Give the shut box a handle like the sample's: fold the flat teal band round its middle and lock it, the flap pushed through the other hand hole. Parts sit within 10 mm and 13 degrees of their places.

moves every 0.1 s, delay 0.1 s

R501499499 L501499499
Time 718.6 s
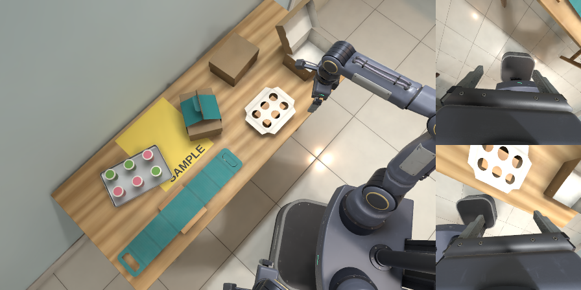C574 R585744365500600500523500597110e643672315 L531732217500600500523500597110e594671170

B503497498
B510488493
L500500501 B519476486
B526465480
B532457475
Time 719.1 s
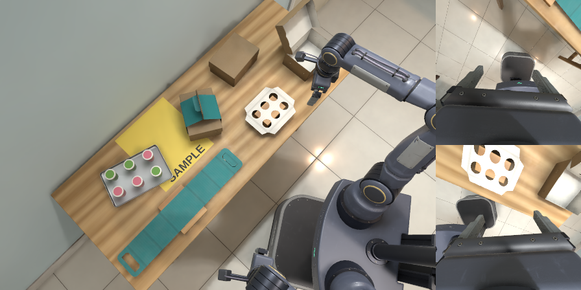C574 R585744371500600500525500597110e642672320 L529732224500600500525500597110e590671176

B535453473
B535454473
B533458475
B529463478
B521472484
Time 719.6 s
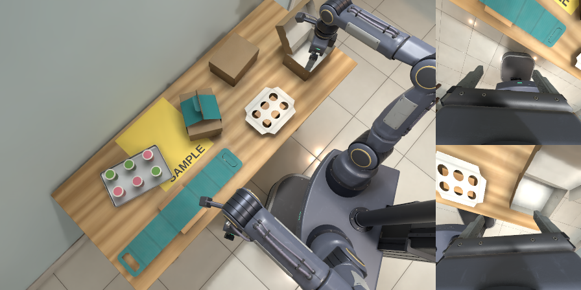C574 R587744407500600500535500594110e639672347 L516732266500600500535500594110e574671209

B512484491
hold
B500500499
B500500499
B502498499
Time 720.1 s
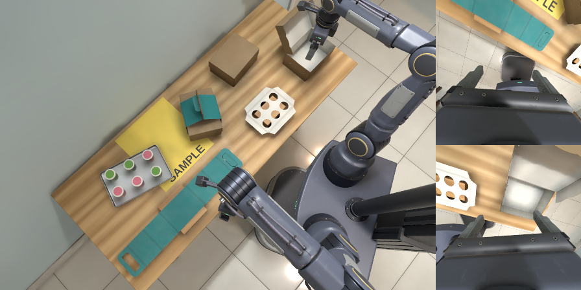C574 R589744414500600500537500593110e639672356 L514732275500600500537500593110e569671220

B503497499
B503496498
R501499499 B503496497
B504495497
B504494497
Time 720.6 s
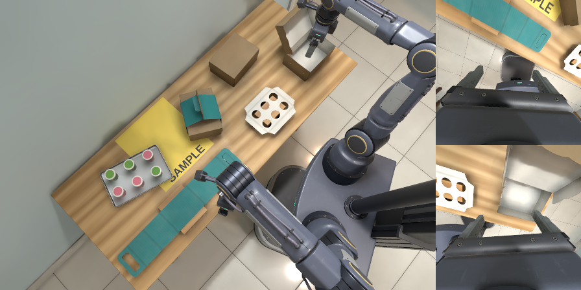C574 R589744417500600500538500593110e639672358 L513732279500600500538500593110e568671223

B505494497
B505494496
B506493496
B506493496
B506492495
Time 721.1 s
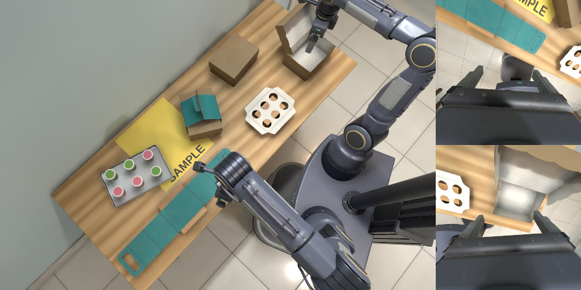C574 R589744422500600500539500592110e639672362 L512732285500600500539500592110e566671227

B506492495
B506492495
B507492495
B507491495
B507491495
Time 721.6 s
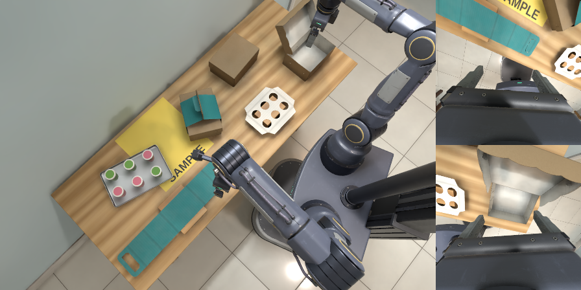C574 R591744428500600500541500591110e639672367 L510732292500600500541500591110e563671234

B506492495
B507492495
B507492495
B507492495
B506492496
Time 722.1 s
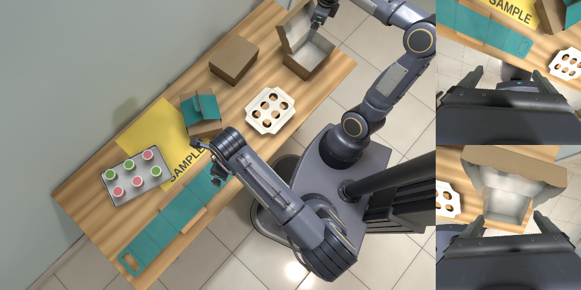C574 R592744434500600500542500591110e639672372 L509732300500600500542500591110e561671241

B506492496
B505493496
B505494496
B505494496
B504494497
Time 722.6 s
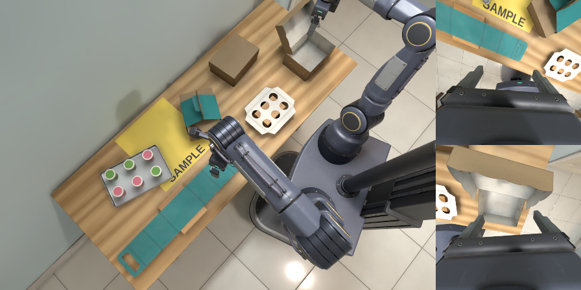C574 R593744439500600500544500590110e639672377 L508732306500600500544500590110e559671246

B504495497
B503496497
B503497498
B502497499
B502498499
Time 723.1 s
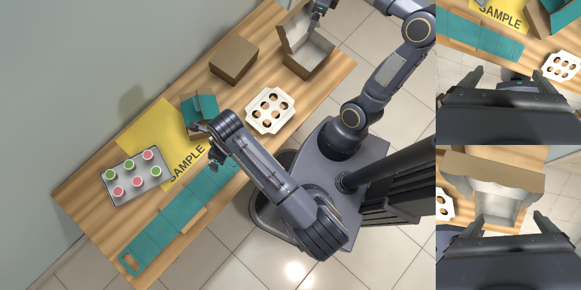C574 R594744442500600500545500590110e639672380 L508732310500600500545500589110e558671250

hold
hold
hold
hold
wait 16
R496495497 L502500505501500500500
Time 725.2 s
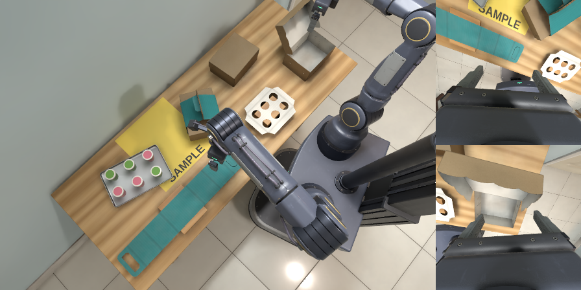C574 R594744443500600500545500589110e639672381 L507732311500600500545500589110e558671251

R491490493501501500495 L505502512502501499491
R482484488502501499500 L508504523503501498500
R474479484502501499490 L511505533505501497482
R464476482503502498500 L514507544507502497500
R457477481503503498488 L516508550507503496490
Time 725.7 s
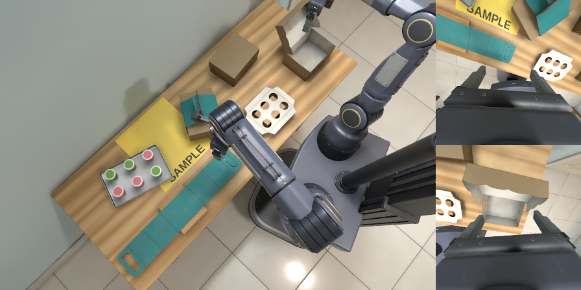C574 R588739439501600502546498589110e639672380 L510733319502600503546496589099e555671255

R452482481503503498500 L517509554508503496500
R451488482504502498494 L517509555509502496490
R449495485504502498500 L518509554509502496500
R447501487504503499494 L518510553508503495491
R446508489503503499500 L517512552508503495500
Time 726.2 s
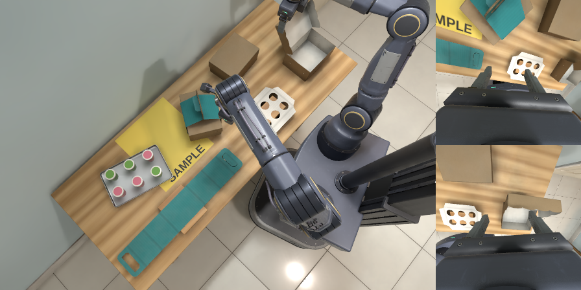C574 R560730429506599509550490586089e627674389 L519739350511598518549479585072e548674270

R446512491503502498495 L516513550509503495491
R447518494504502498500 L515513547509502495500
R449522495504503498494 L514514544508502495490
R451525497504503498500 L515516542508503495500
R453528499504502498494 L513518539508503495491
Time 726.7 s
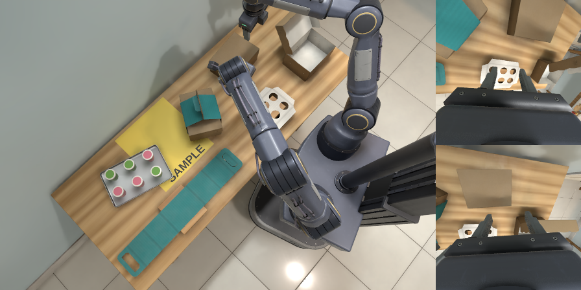C574 R534737425510599514553483583072e601683395 L526745374520593530550464579048e542680286

R454532500504502498500 L512520536508502495500
R457533501504502499496 L511521533508502495492
R462532502503502499500 L511521529508502495500
R470527502503502499500 L508518522507502496500
R479521501 L506514515505501497500
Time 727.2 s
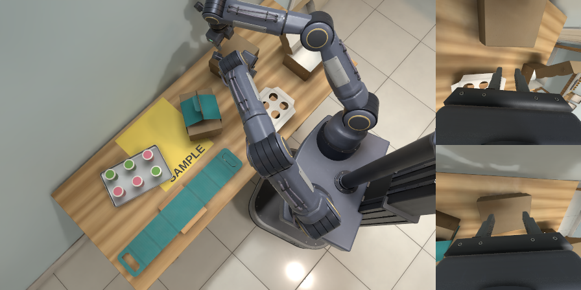C574 R507755425515597520557475579062e575699394 L533757396531585542549447569027e536689298

R488513500502501499500 L504509508503501498500
R495505501 L502503503
L501501500501500500497
L500499499
hold
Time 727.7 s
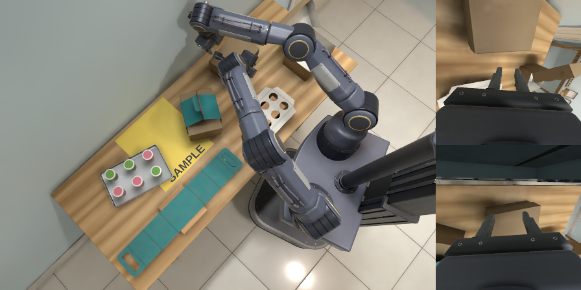C574 R501762426517596522558472577062e566707392 L534762401535582546549442566027e534693301

hold
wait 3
R501499498
R502498498 L502498498
R502498498
hold
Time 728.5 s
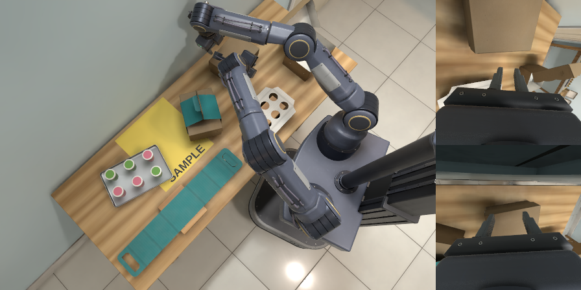C574 R501762426517596522558472577062e567707392 L534762401534582546549442566024e534693301

hold
R499501501 L498502501
R497505503 L495505503499501500500
R496513505 L493514504
R496522505500500501500 L494522504
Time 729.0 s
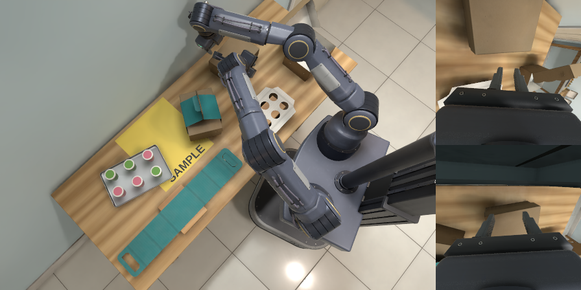C574 R500762427517596522557472577062e566708392 L533762402535582546549443566024e533694302

R497532502 L496532502
R499538499 L499538501
R502537498e499510509 L499537500
R503530498 L498530500
R504518496 L497519502
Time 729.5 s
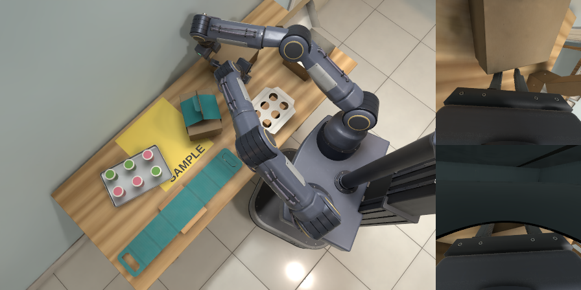C574 R499780428516596522558472577062e565713395 L531779403535582545549443566024e529702306

R506508495 L496508503
R506502495 L496502502
R504500496 L497500501
R503500496499500499500
R503500496
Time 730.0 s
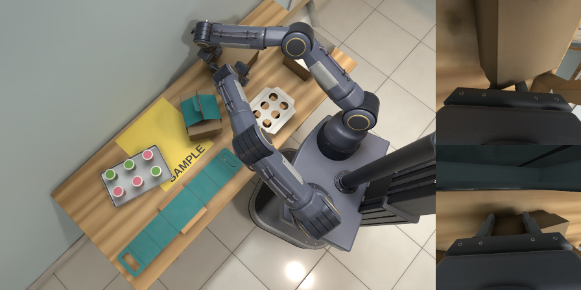C574 R500785427515596523558473577062e566712396 L530785404535582545549443566024e528705308

hold
hold
R503497496 L497497501
R502493497 L497493501
R502483497 L497483501
R502473496 L498473500
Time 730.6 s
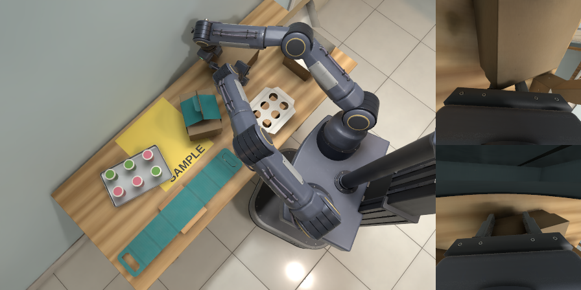C574 R500784427516596522558473576062e566712396 L530784405535582545549443566024e528705308

R503463496 L498462499
R505457495500501500500 L499457498500501500500
R510457491500504500500 L501457491500505500500
R517461484499508499500 L505461481501509500500
R525468475499515499500 L507467467501515500500
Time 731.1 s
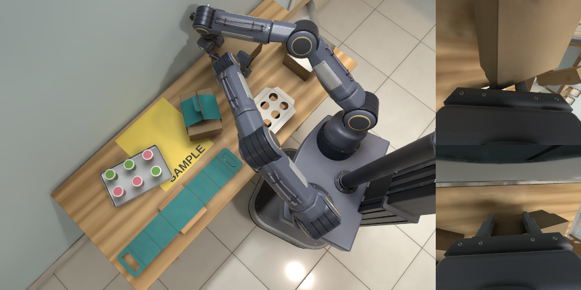C574 R503764426516596522562473574062e569706393 L531764402537582543553443563025e532698304

R531475466499520499500 L507474455500520500500
R531482459499523499500 L502481447500524500500
R528486454499525499500e520478494 L496486443500526499500
R523490449498526500500 L489490441500527499500
R518493446498526500500 L484493441500527499500
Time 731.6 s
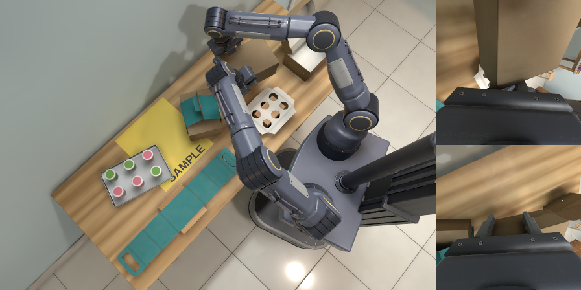C574 R517754409524596514586472542062e579692390 L533754375551582525573443537025e529691289

R513496443498526500497 L479496442500527499500
R510499442498525500500 L476498444500527500500
R508501440498525500500 L474500446500527500500
R508503438498525500500 L474503446499527500500
R509506438498524500500 L477506450499526499500
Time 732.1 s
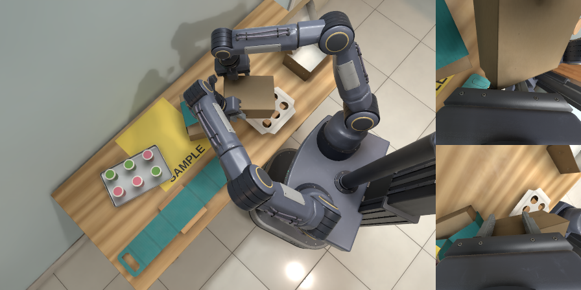C574 R523754381527596500596473495060e584685384 L521754344557582498582443497025e524691277

R510507441499523500500 L480507454500524499500
R510507448499520500500 L485507462500521500500
R509506456498516500500 L490507469499518500500
R507504469498510501500 L495504481499512500500
R505502480499506501500 L498502489499507500500
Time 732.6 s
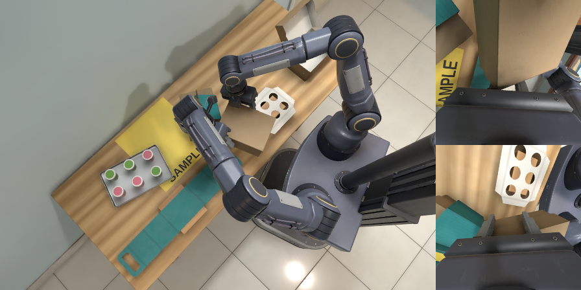C574 R528758356525596489587472460060e587681377 L512758322553582476575442467025e521693271

R502500489 L500500496500504501500
hold
R500498496499499500500 L502499501500500500500
hold
hold
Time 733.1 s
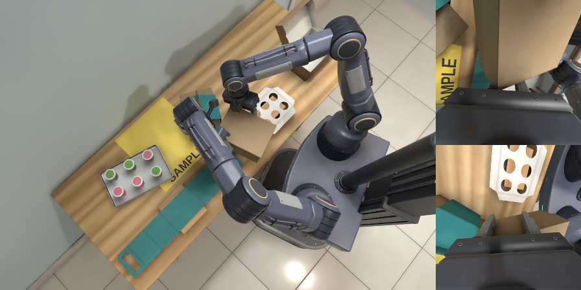C574 R528759353525596488586473456059e588680376 L512758320551582474573442464025e521693270

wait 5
B500501499
B500503499
B500505498
L501498501 B500506498
B500508497
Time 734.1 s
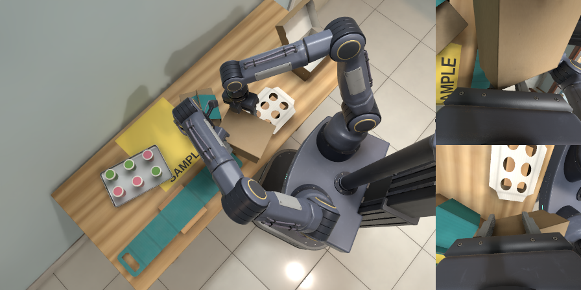C574 R528759353525596488585472456059e587680375 L511758319551582474573442463025e521693269

B500509497
B500509496
B501509496
R501499497 B501510496
B500511496
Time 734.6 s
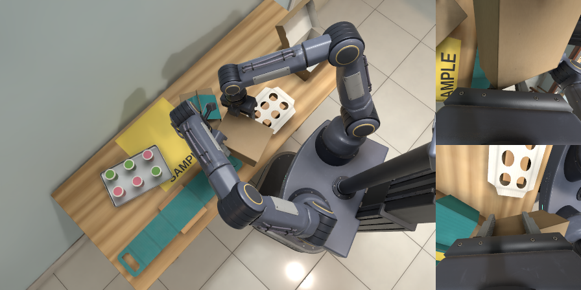C574 R526759350524596487585473455059e586680371 L509758316551582473572442462025e518693267

L502499501 B500510496
B500510496
B500509497
B500508497
B500507497
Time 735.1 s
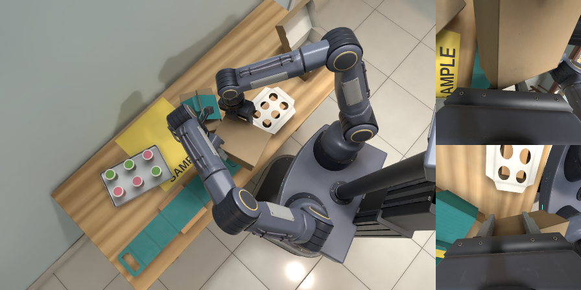C574 R525759346524596487584472454059e585680367 L507758313551582472572442461025e515693263

B500506498
B500504498
B500502499
hold
B500501500
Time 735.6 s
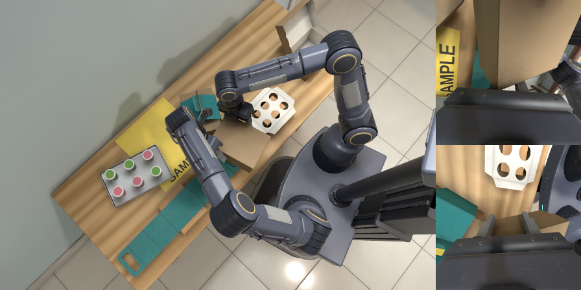C574 R524759345524596487584472453059e584680365 L506758312550582472572442461025e513693262

B500503499
B501504498
B501505498
B500507498
B500508497
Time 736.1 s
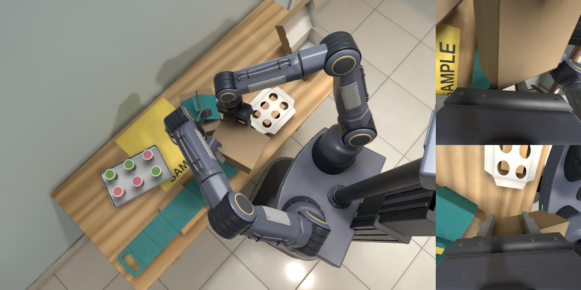C574 R523759344524596487584472453059e583680364 L505758311550582472571442460025e512693261

B500509496
B500509496
B500510496
B500511496
B500511496
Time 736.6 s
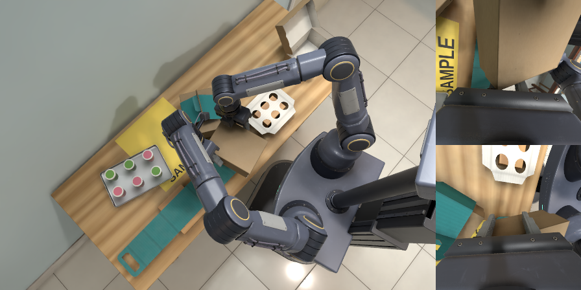C574 R521759340524596486583472451059e582680360 L503758308550582471571442459025e510693258

B501510496
B501509496
B500508497
B500507497
B500507498
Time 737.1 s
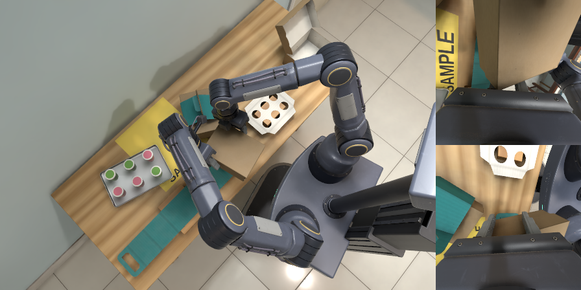C574 R520759338524596486582472450059e580680356 L500758305549582470570442459025e507693255

B500505498
B500503499
hold
B500501499
B500502499
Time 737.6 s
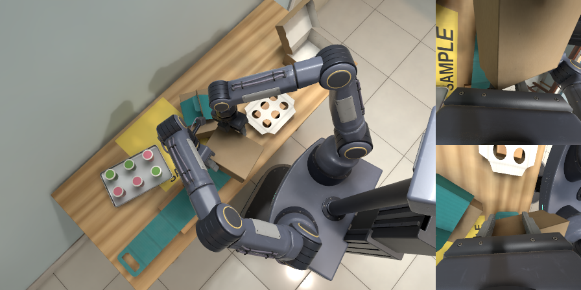C574 R519759336524596486582472450059e580680354 L499758304549582470570442458025e505693253

B500504499
B500505498
B500506497
B500507497
B500509497
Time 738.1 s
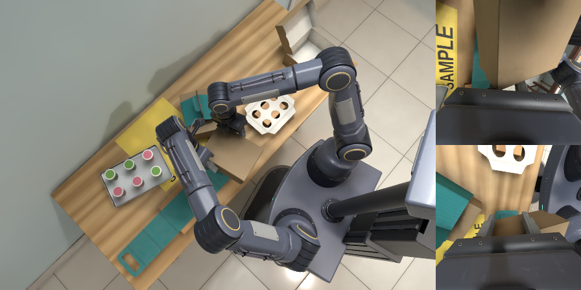C574 R518759335524596486582472449059e579680352 L498758303549582470570442458025e504693252

B500509497
B501510496
B501510496
B500511496
B500510496
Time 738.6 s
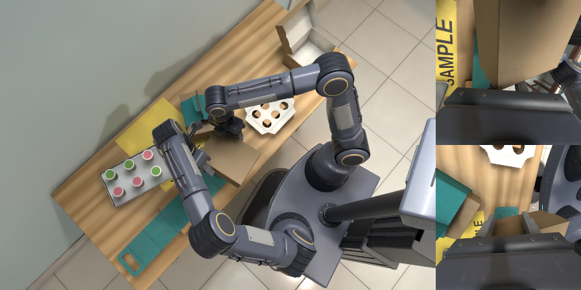C574 R516759331523596485581472448059e577680348 L496758300549582469569442457025e501693250

B500509496
B500509496
B500508497
B500507497
B500505498
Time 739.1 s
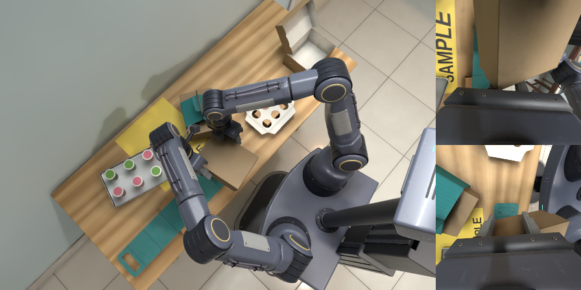C574 R514759328523596485580472447059e576680344 L494758297548582468569442456025e498693247

B500504499
hold
B500501499
B500501499
B500503499
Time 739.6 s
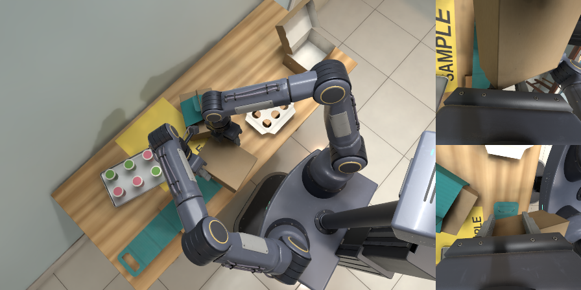C574 R514759328523596485580472447059e575680343 L493758296548582468568442455025e497693246

B501504499
B501506498
B500507497
B500508496
B500509496
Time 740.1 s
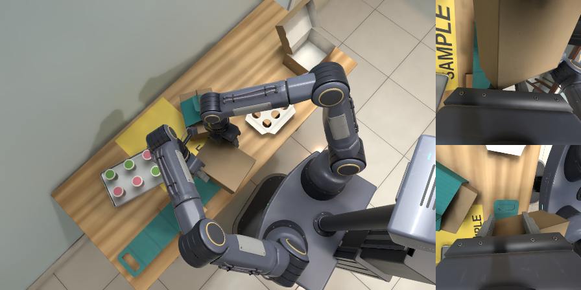C574 R512759326523596485580472446059e574680341 L492758295548582468568442455025e495693244

B500510496
B500510496
B500510496
B500510496
B501510496
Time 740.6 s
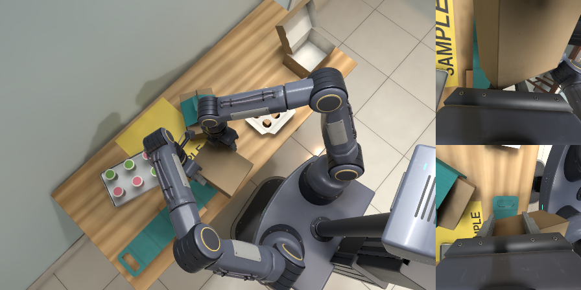C574 R510759323523596484579472445059e572680337 L489758292547582467567442454025e492693242

B501510497
B500508497
B500507497
B500506498
B500505498
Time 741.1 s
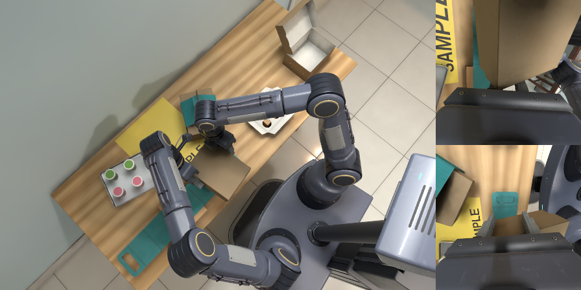C574 R508759320523596484578473444059e571680334 L487758290547582466567442453025e489693239

B500503499
hold
B500501500
B500502499
B500503498
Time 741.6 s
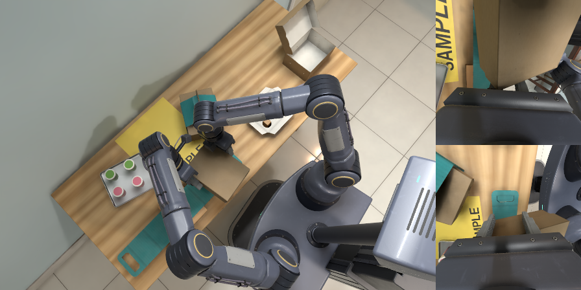C574 R508759319523596484578472444059e570680332 L486758289547582466567442453025e488693238

B500505498
B500507498
B500508497
B500508496
B500509496
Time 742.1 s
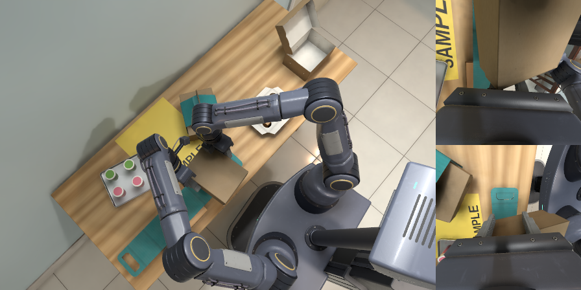C574 R507759318522596484577472443059e569680330 L485758287547582466566442452025e486693237

B501510496
B501511496
B500510496
B500510496
B500509497
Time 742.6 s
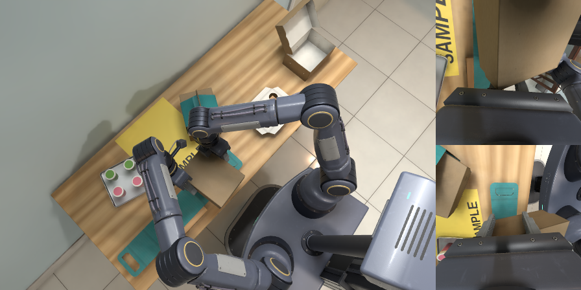C574 R504759314522596484576472442059e567680326 L482758284546582465565442451025e483693234

B500509497
B500508497
B500507497
B500505498
B500504498
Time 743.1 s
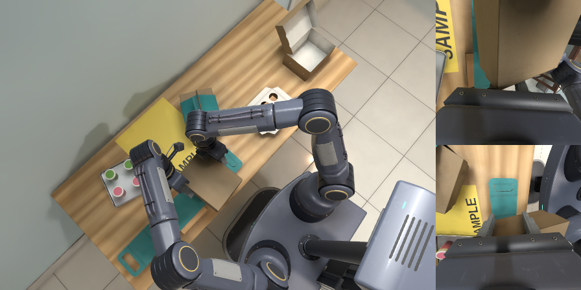C574 R502759312522596483576472441059e565680323 L479758282546582465565442451025e480693231

hold
hold
B500501500
B500503499
B501505498
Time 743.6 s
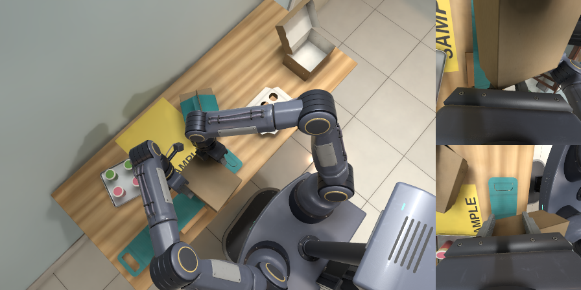C574 R502759311522596483576472441059e565680322 L479758282545582464565442450025e479693231

B501506498
B500507498
B500508497
B500509496
B500510496
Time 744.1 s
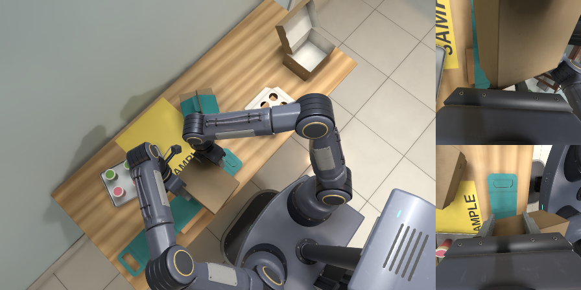C574 R500759309522596483575473440059e563680320 L477758280545582464564442450025e477693229

B500510496
B500510496
B500510496
B501510496
B501509496
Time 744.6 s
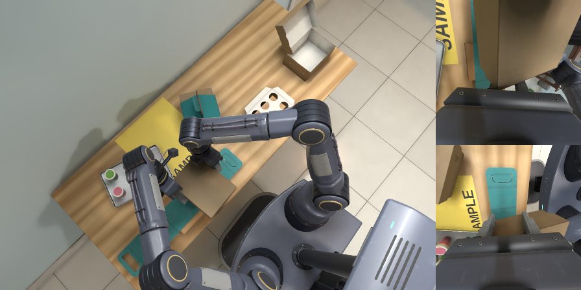C574 R498759306521596483574472439059e561680316 L474758277545582463564442449025e473693227

B500508497
B500507497
B500506498
B500504499
B500503499
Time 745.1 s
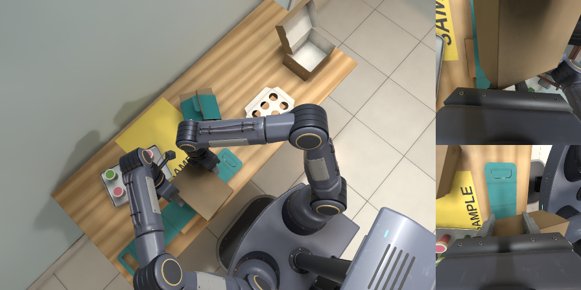C574 R496759304521596483574472438059e559680313 L472758275544582463563442448025e470693225

hold
hold
B500502499
B500504498
B500506498
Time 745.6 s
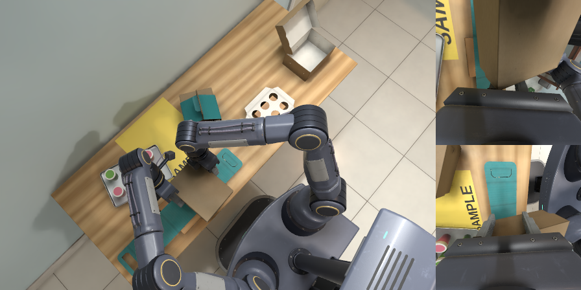C574 R496759304521596482573472438059e558680312 L472758275544582463563442448025e470693224

B500507498
B500508497
B500509496
B500510496
B501510496
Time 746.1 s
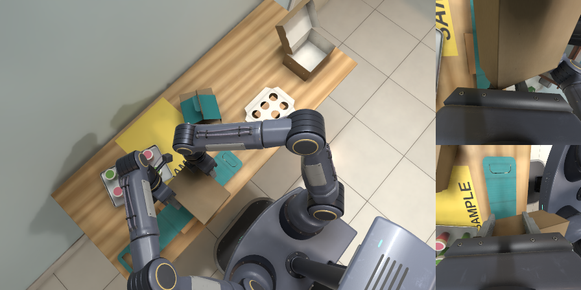C574 R494759301521596482573472437059e557680309 L469758273544582462562442447025e467693222

B501510496
B500510496
B500510496
B500509496
B500508497
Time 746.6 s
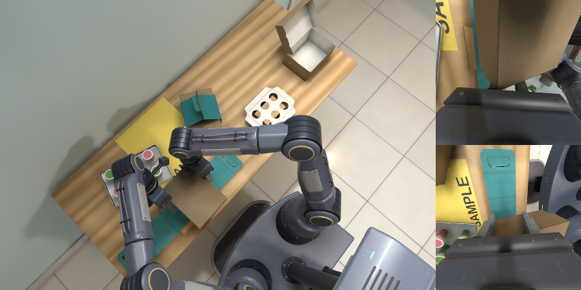C574 R491759298521596482572473436059e554680305 L466758270543582462561442446025e463693220

B500507498
B500506498
B500505498
hold
B500501499
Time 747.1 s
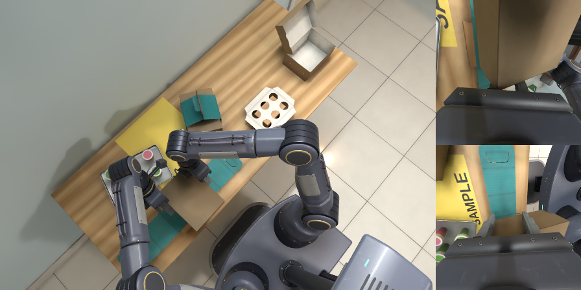C574 R490759296521596482571472435059e553680303 L465758269543582461561442446025e461693218

B500501499
B500502499
B500504499
B500506498
B501507497
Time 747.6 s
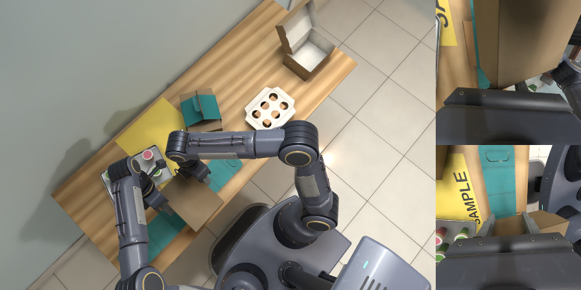C574 R489759296520596482571472435059e552680302 L464758268543582461561442445025e460693217

B501508497
B500509497
B500510496
B500511496
B500510496
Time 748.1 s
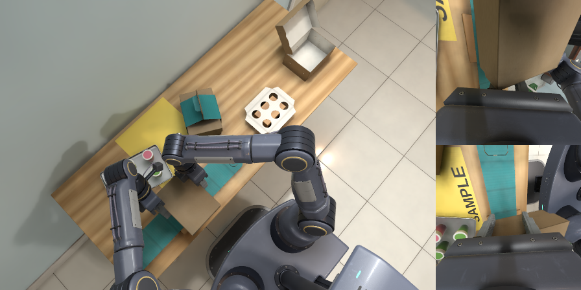C574 R487759294520596481570472434059e550680299 L461758266542582461560442445025e457693216

B500509496
B500509496
B500509497
B500507497
B501505498
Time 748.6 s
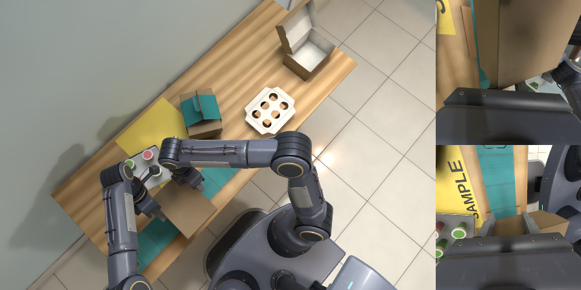C574 R484759291520596481569472433059e548680295 L458758264542582460559442444025e453693213

B501504498
hold
hold
hold
hold
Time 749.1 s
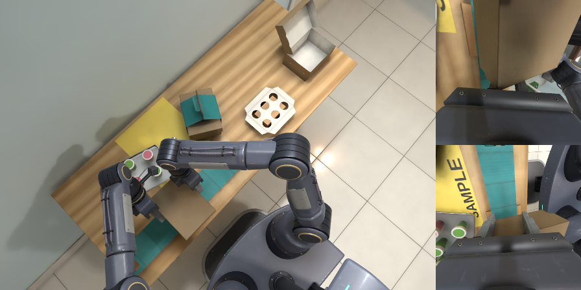C574 R483759290520596481569472433059e547680294 L457758263541582460559442444025e452693213

hold
R499499497 L502500501
R497505497 L500505501
R495513498 L498513502
R492523499500498501500 L495524502500499500500
R490531499 L494532502
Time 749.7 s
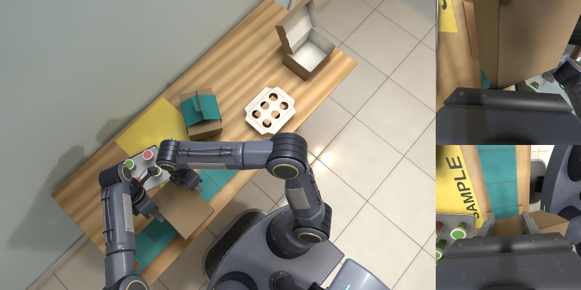C574 R482763290520596481569473433059e545681294 L456762264541582460559442444025e451694213

R491534499499498500500 L495534502
R494531498 L497531502
R496524497500498501500 L500524501
R498517497 L502517501
R499510497 L502510501
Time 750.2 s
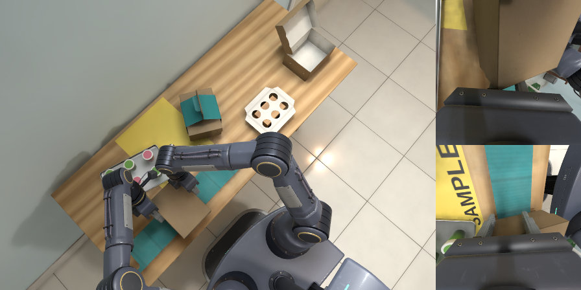C574 R479779291520596481570472434059e537686296 L453778264542581460560442444025e447700217

R499505497 L502505502
L502501501
hold
hold
R501499499 L500499499
R504499503500498501500 L497499496501499501500
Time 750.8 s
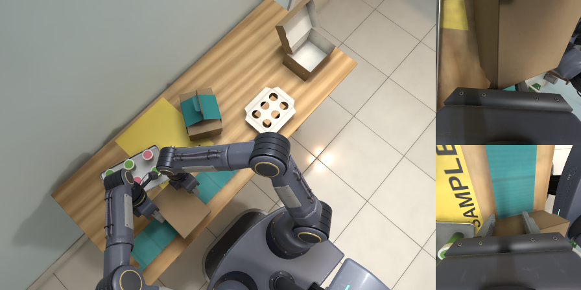C574 R479781291520596482570473434059e536687297 L453781264542581460559442444024e446702217

R510498510501493502500 L490498490502499502500
R515498517502486503500 L482498485504500504503
R519498524503477506500 L474499480507500506500
R522498528504469508500 L469499475509500508510
R524497527504465509500 L468498472511500509500
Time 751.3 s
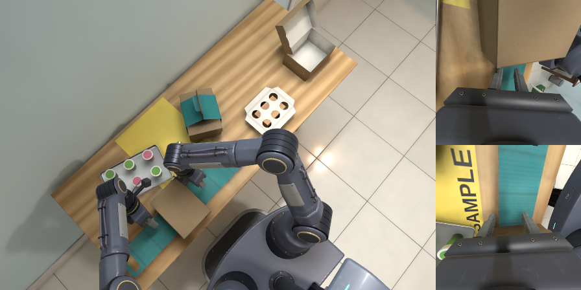C574 R485781298518598488583478449059e542684299 L446781258538586466563449441026e446698210

R525498526503463510500 L469499470511499510512
R526498524502463511500 L472499467511499510500
R529498524501462511500 L473498463511500510512
R530497520499462511500 L476498461511500509500
R532497517497462510500 L479498459511500509512
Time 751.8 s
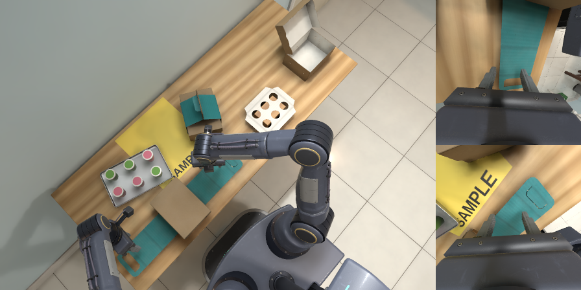C574 R498780312502600500599498513059e562679302 L429780241522596484570474434058e451688189

R532497514496464509500 L483498459511500509500
R531498512495467508500 L486498461510499509504
R524498509496474506500 L490498469507499507500
R516499505497483504500 L495498480505500504500
R508499502498491502500 L498499490
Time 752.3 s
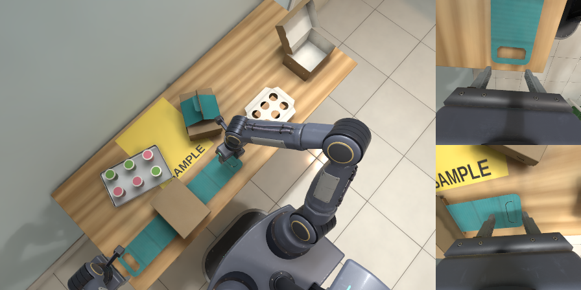C574 R513779320489599489573516567059e581678303 L421780220506600503573497432074e465680172

hold
hold
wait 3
R501500500
hold
hold
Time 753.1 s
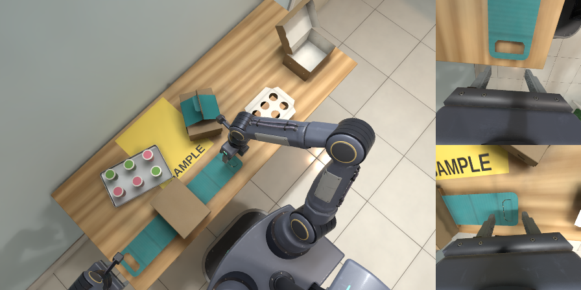C574 R515779320488598487567518572059e583678303 L420780218505600505573500432074e466679171

hold
R501508497501501500500 L502509501
R501516495e497505508 L503518502500500501500
R500520494 L503522503500501501500
R500518495500501500500 L503519503
R499513496 L504514502
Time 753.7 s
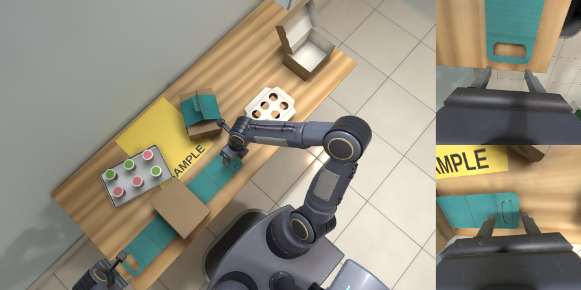C574 R515785319488598487567517572059e581679305 L421786219504600505573500431074e463681172

R498508496 L504508502
R498503496 L504503503
R498500497 L503500502501500500500
R499497498499500502500 L503498502503500497500
R499496498497500503500 L503497502505500495500
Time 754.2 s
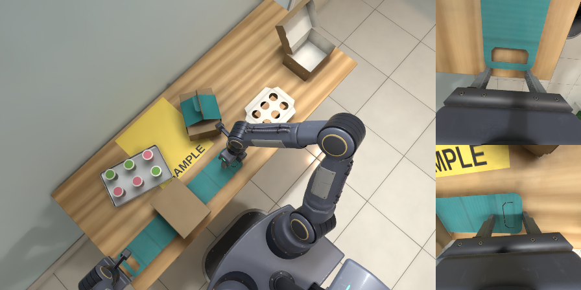C574 R514789317488599488568517571060e579681307 L422790220504600505573500431074e461682173

R499493498495500506500 L504496502509500491500
R499490499493500508500 L504494502512500488500
R500487499490500509500 L503492502514501487500
R500485499489500510500 L502491502514501487500
R500482499488500513500 L503488502514500486500
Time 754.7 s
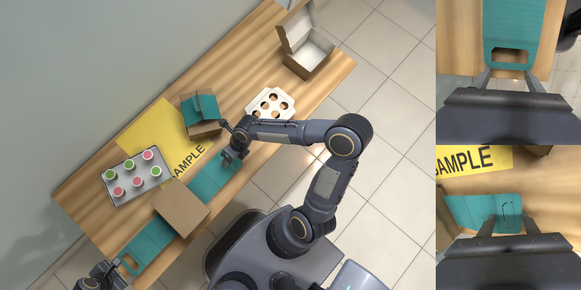C574 R514785317478595477566531569060e584681307 L423788221520596521572500431074e459685168

R500480499487500514500 L504485503514500487500
R499476498486500513500 L505480504514500487500
R498471496486500513500 L507476505514500486500
R496466494487500513500 L509471508513500487500
R495464493488500512500 L510468509512500489500
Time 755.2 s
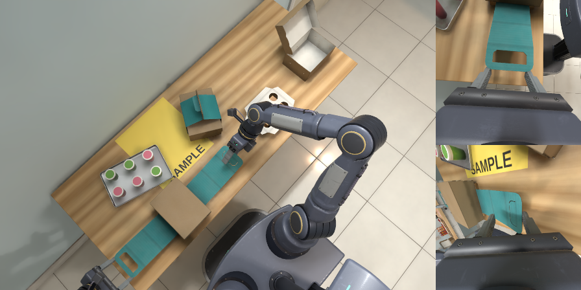C574 R513773316458579456555561557059e593682307 L425779223542579545572500431074e456690162

R495469494490499509500 L509472508509500491500
R496479495494500506500 L507481506506500494500
R497489497497500503500 L504490504e499502496
R500496498 L502496501501500499500
L501499499
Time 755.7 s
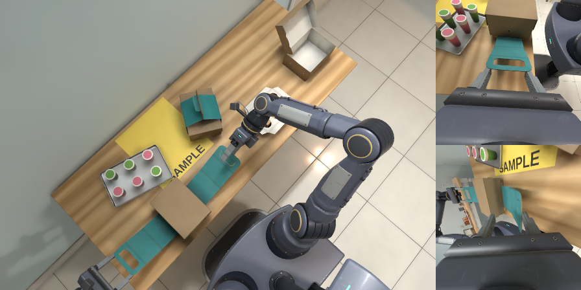C574 R511759314447565445545576547059e595681305 L428767227552565555572500431074e456690160

hold
hold
hold
R498493497498500502500 L504494503502500499500
R495485493496500504500 L508486507504500496500
R489474487494500507500 L514475512507500493500
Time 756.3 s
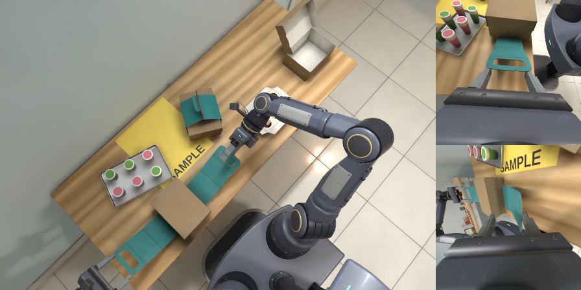C574 R510758313447564444544577546059e595681305 L429766227553564556572500431074e456690159

R483465482491500509500 L520466518510500491500
R479463476490500509500 L526464524511500490500
R475465473491500509494 L530466529512500489500
R471472469492500508500 L533469532512500488500
R469479466493500507487e496504507 L534472534512500488500
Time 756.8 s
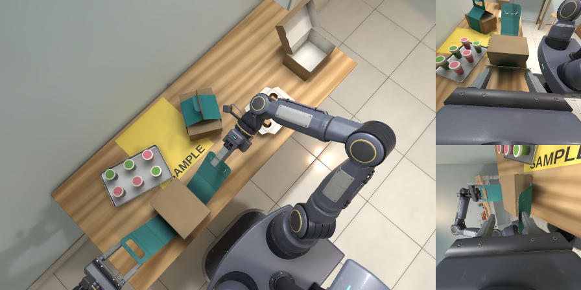C574 R501742303439547436532588534059e595679302 L440750238562544565573501431074e460687160

R469487466494500506500 L535478535511500489500
R469493467495500505483 L536483535511500490500
R471499469496500504500 L534489533510500490500
R473502470497500503497 L531494530510500491500
R477504475 L526498525509500492500
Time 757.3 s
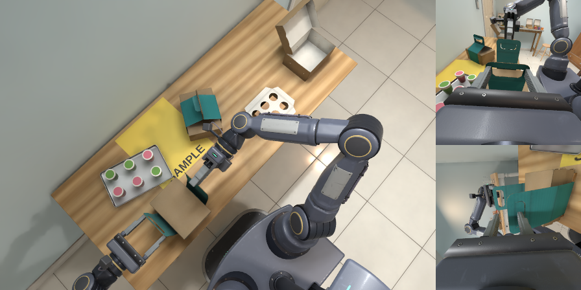C574 R484736285435533431523594524040e590682308 L458739257568516572573500431074e457688162

R481504479499500501500 L522501521507500493500
R488504487 L514502513505500495500
R493503492500500501500 L509502508
R498501496 L504501503501500499500
L502500500501500500500
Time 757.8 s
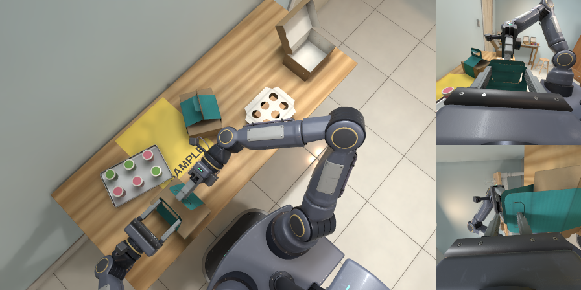C574 R475738276435531431521595522037e583685314 L467740267569501572572500431074e449695164

hold
hold
R499500498500501500500 L503500503500500500504
R496502495 L506502506499500500505
R494504493499500501500 L508504507
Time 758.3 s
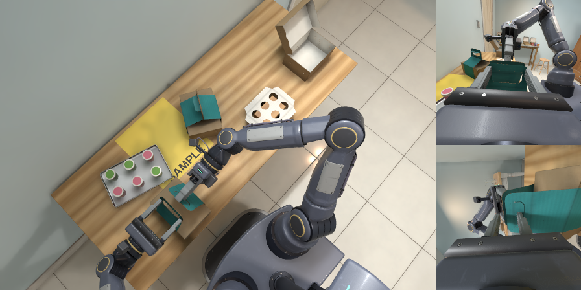C574 R474738275434531431521595522037e583686314 L468740268569500572572500431074e448696164

R493506492497500503500 L508506507
R495508493493500507500 L507509506
R497509495490500510500 L506510505
R499508497489500511500 L505509504
R499506497489500511500 L504509502
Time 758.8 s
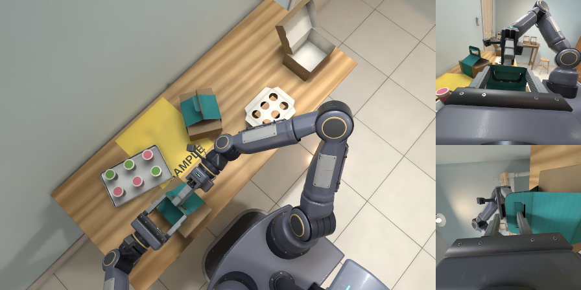C574 R471742272432519429513598514038e580695323 L471744271569500572572500431079e445699166

R499503497492500508500 L503508501
R499501496494500506500 L503506501
R499499496
hold
L503502501
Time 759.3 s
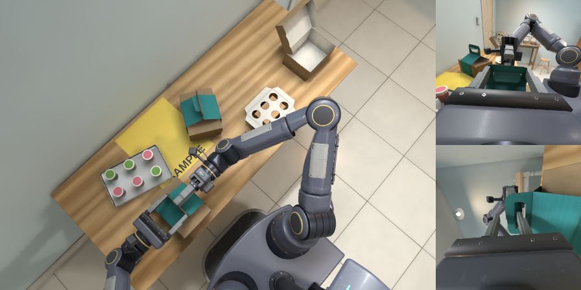C574 R471744272430501428501600500038e579709334 L471747272569500572572500431079e443701167

hold
hold
R497498494 L504501502
R495498492
R493498490
R491499488499499501482
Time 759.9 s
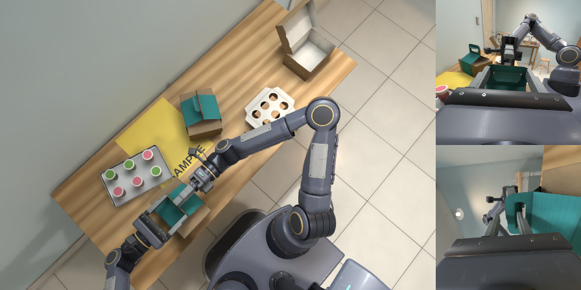C574 R471745272430501428501600501037e579709334 L471747272569500572572500431079e443701167

R491499487 L506500503500500500500
R492499488499500502462 L506500503
R496499493
hold
hold
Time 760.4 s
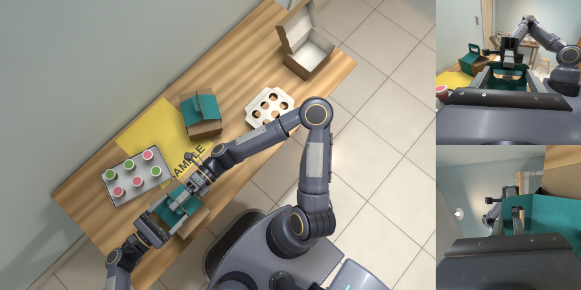C574 R468745268431501428500600500018e575712335 L471748272569500572572500431079e443701167

hold
R499500498 L502499501
R498500496 L503499502
hold
R498499497
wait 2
R499499497500500501512
hold
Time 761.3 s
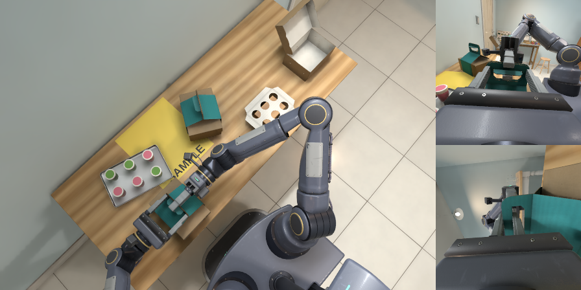C574 R467745268431501428501600500018e575712335 L471748272569501572572500431079e443701167

hold
hold
hold
R504499503 L499499497
R508499507 L496499495
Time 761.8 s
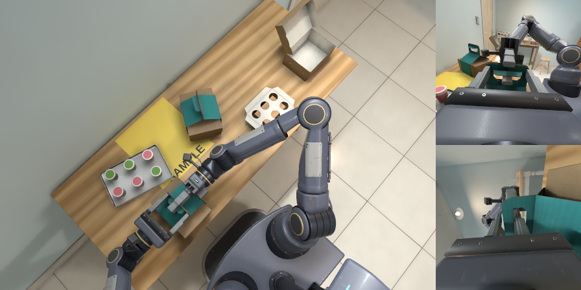C574 R467745267431500428500600500030e574713336 L472748272569500572572500431079e442702167

R515499514 L492501491
R520498519500500499512 L488502486499500501500
R525494523502500498500 L485503482498500502500
R526490525503499497531 L482504480497500503509
R522485521505499495500 L483500481495500505500
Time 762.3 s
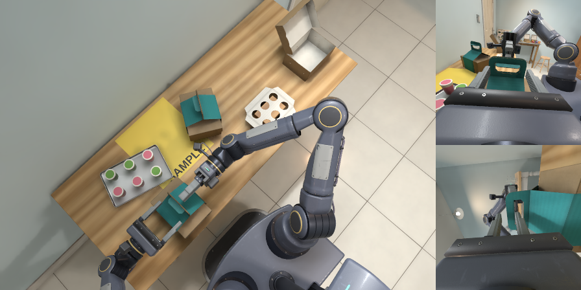C574 R476744277430503428502600502030e584706332 L466749266569503573573500431079e445700164

R518480517507500493540 L483495482493500507519
R514476512508500493540 L486490483493500508500
R511475510508500493540 L486487484492500508527
R510476509508500492533 L487487485492500508500
R510477508507500493526 L488487487493500507503
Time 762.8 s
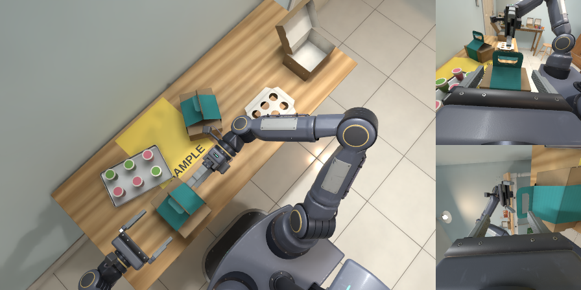C574 R483734285432519429513598514084e593688315 L458746257567519571573500431106e455690162

R507483506505500495500 L491491490495500505500
R504489504503500497500 L494494494496501504500
R502494502502500498500 L498497497
hold
L501499499
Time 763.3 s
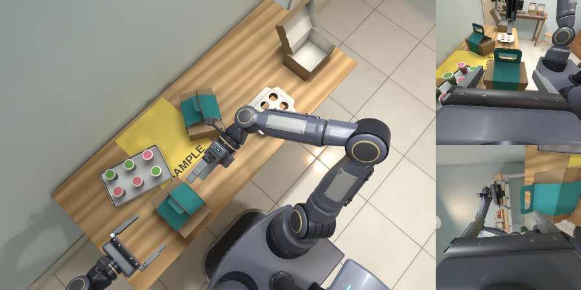C574 R486726288434532432522595523110e595680304 L453742253566531569572500431109e462685162

R501500499
hold
hold
hold
hold
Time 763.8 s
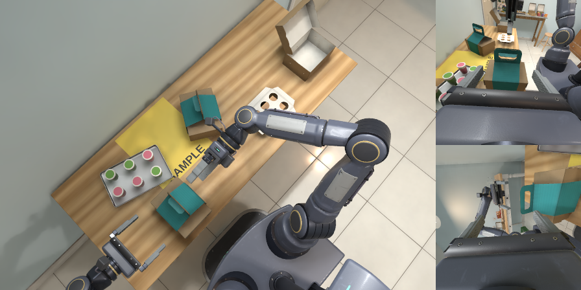C574 R486726288434531432522595522110e595680304 L453741253566531569572500431109e462685162

hold
hold
hold
hold
hold
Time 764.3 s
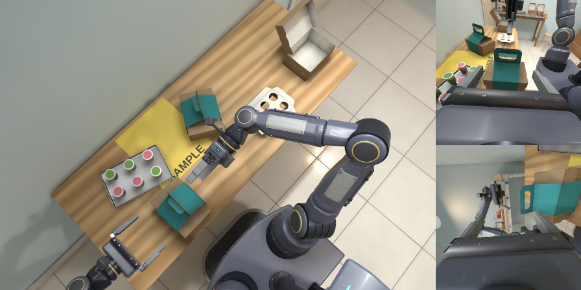C574 R486726288434531432522595522110e595680304 L453741253566531569572500431109e462685162

done
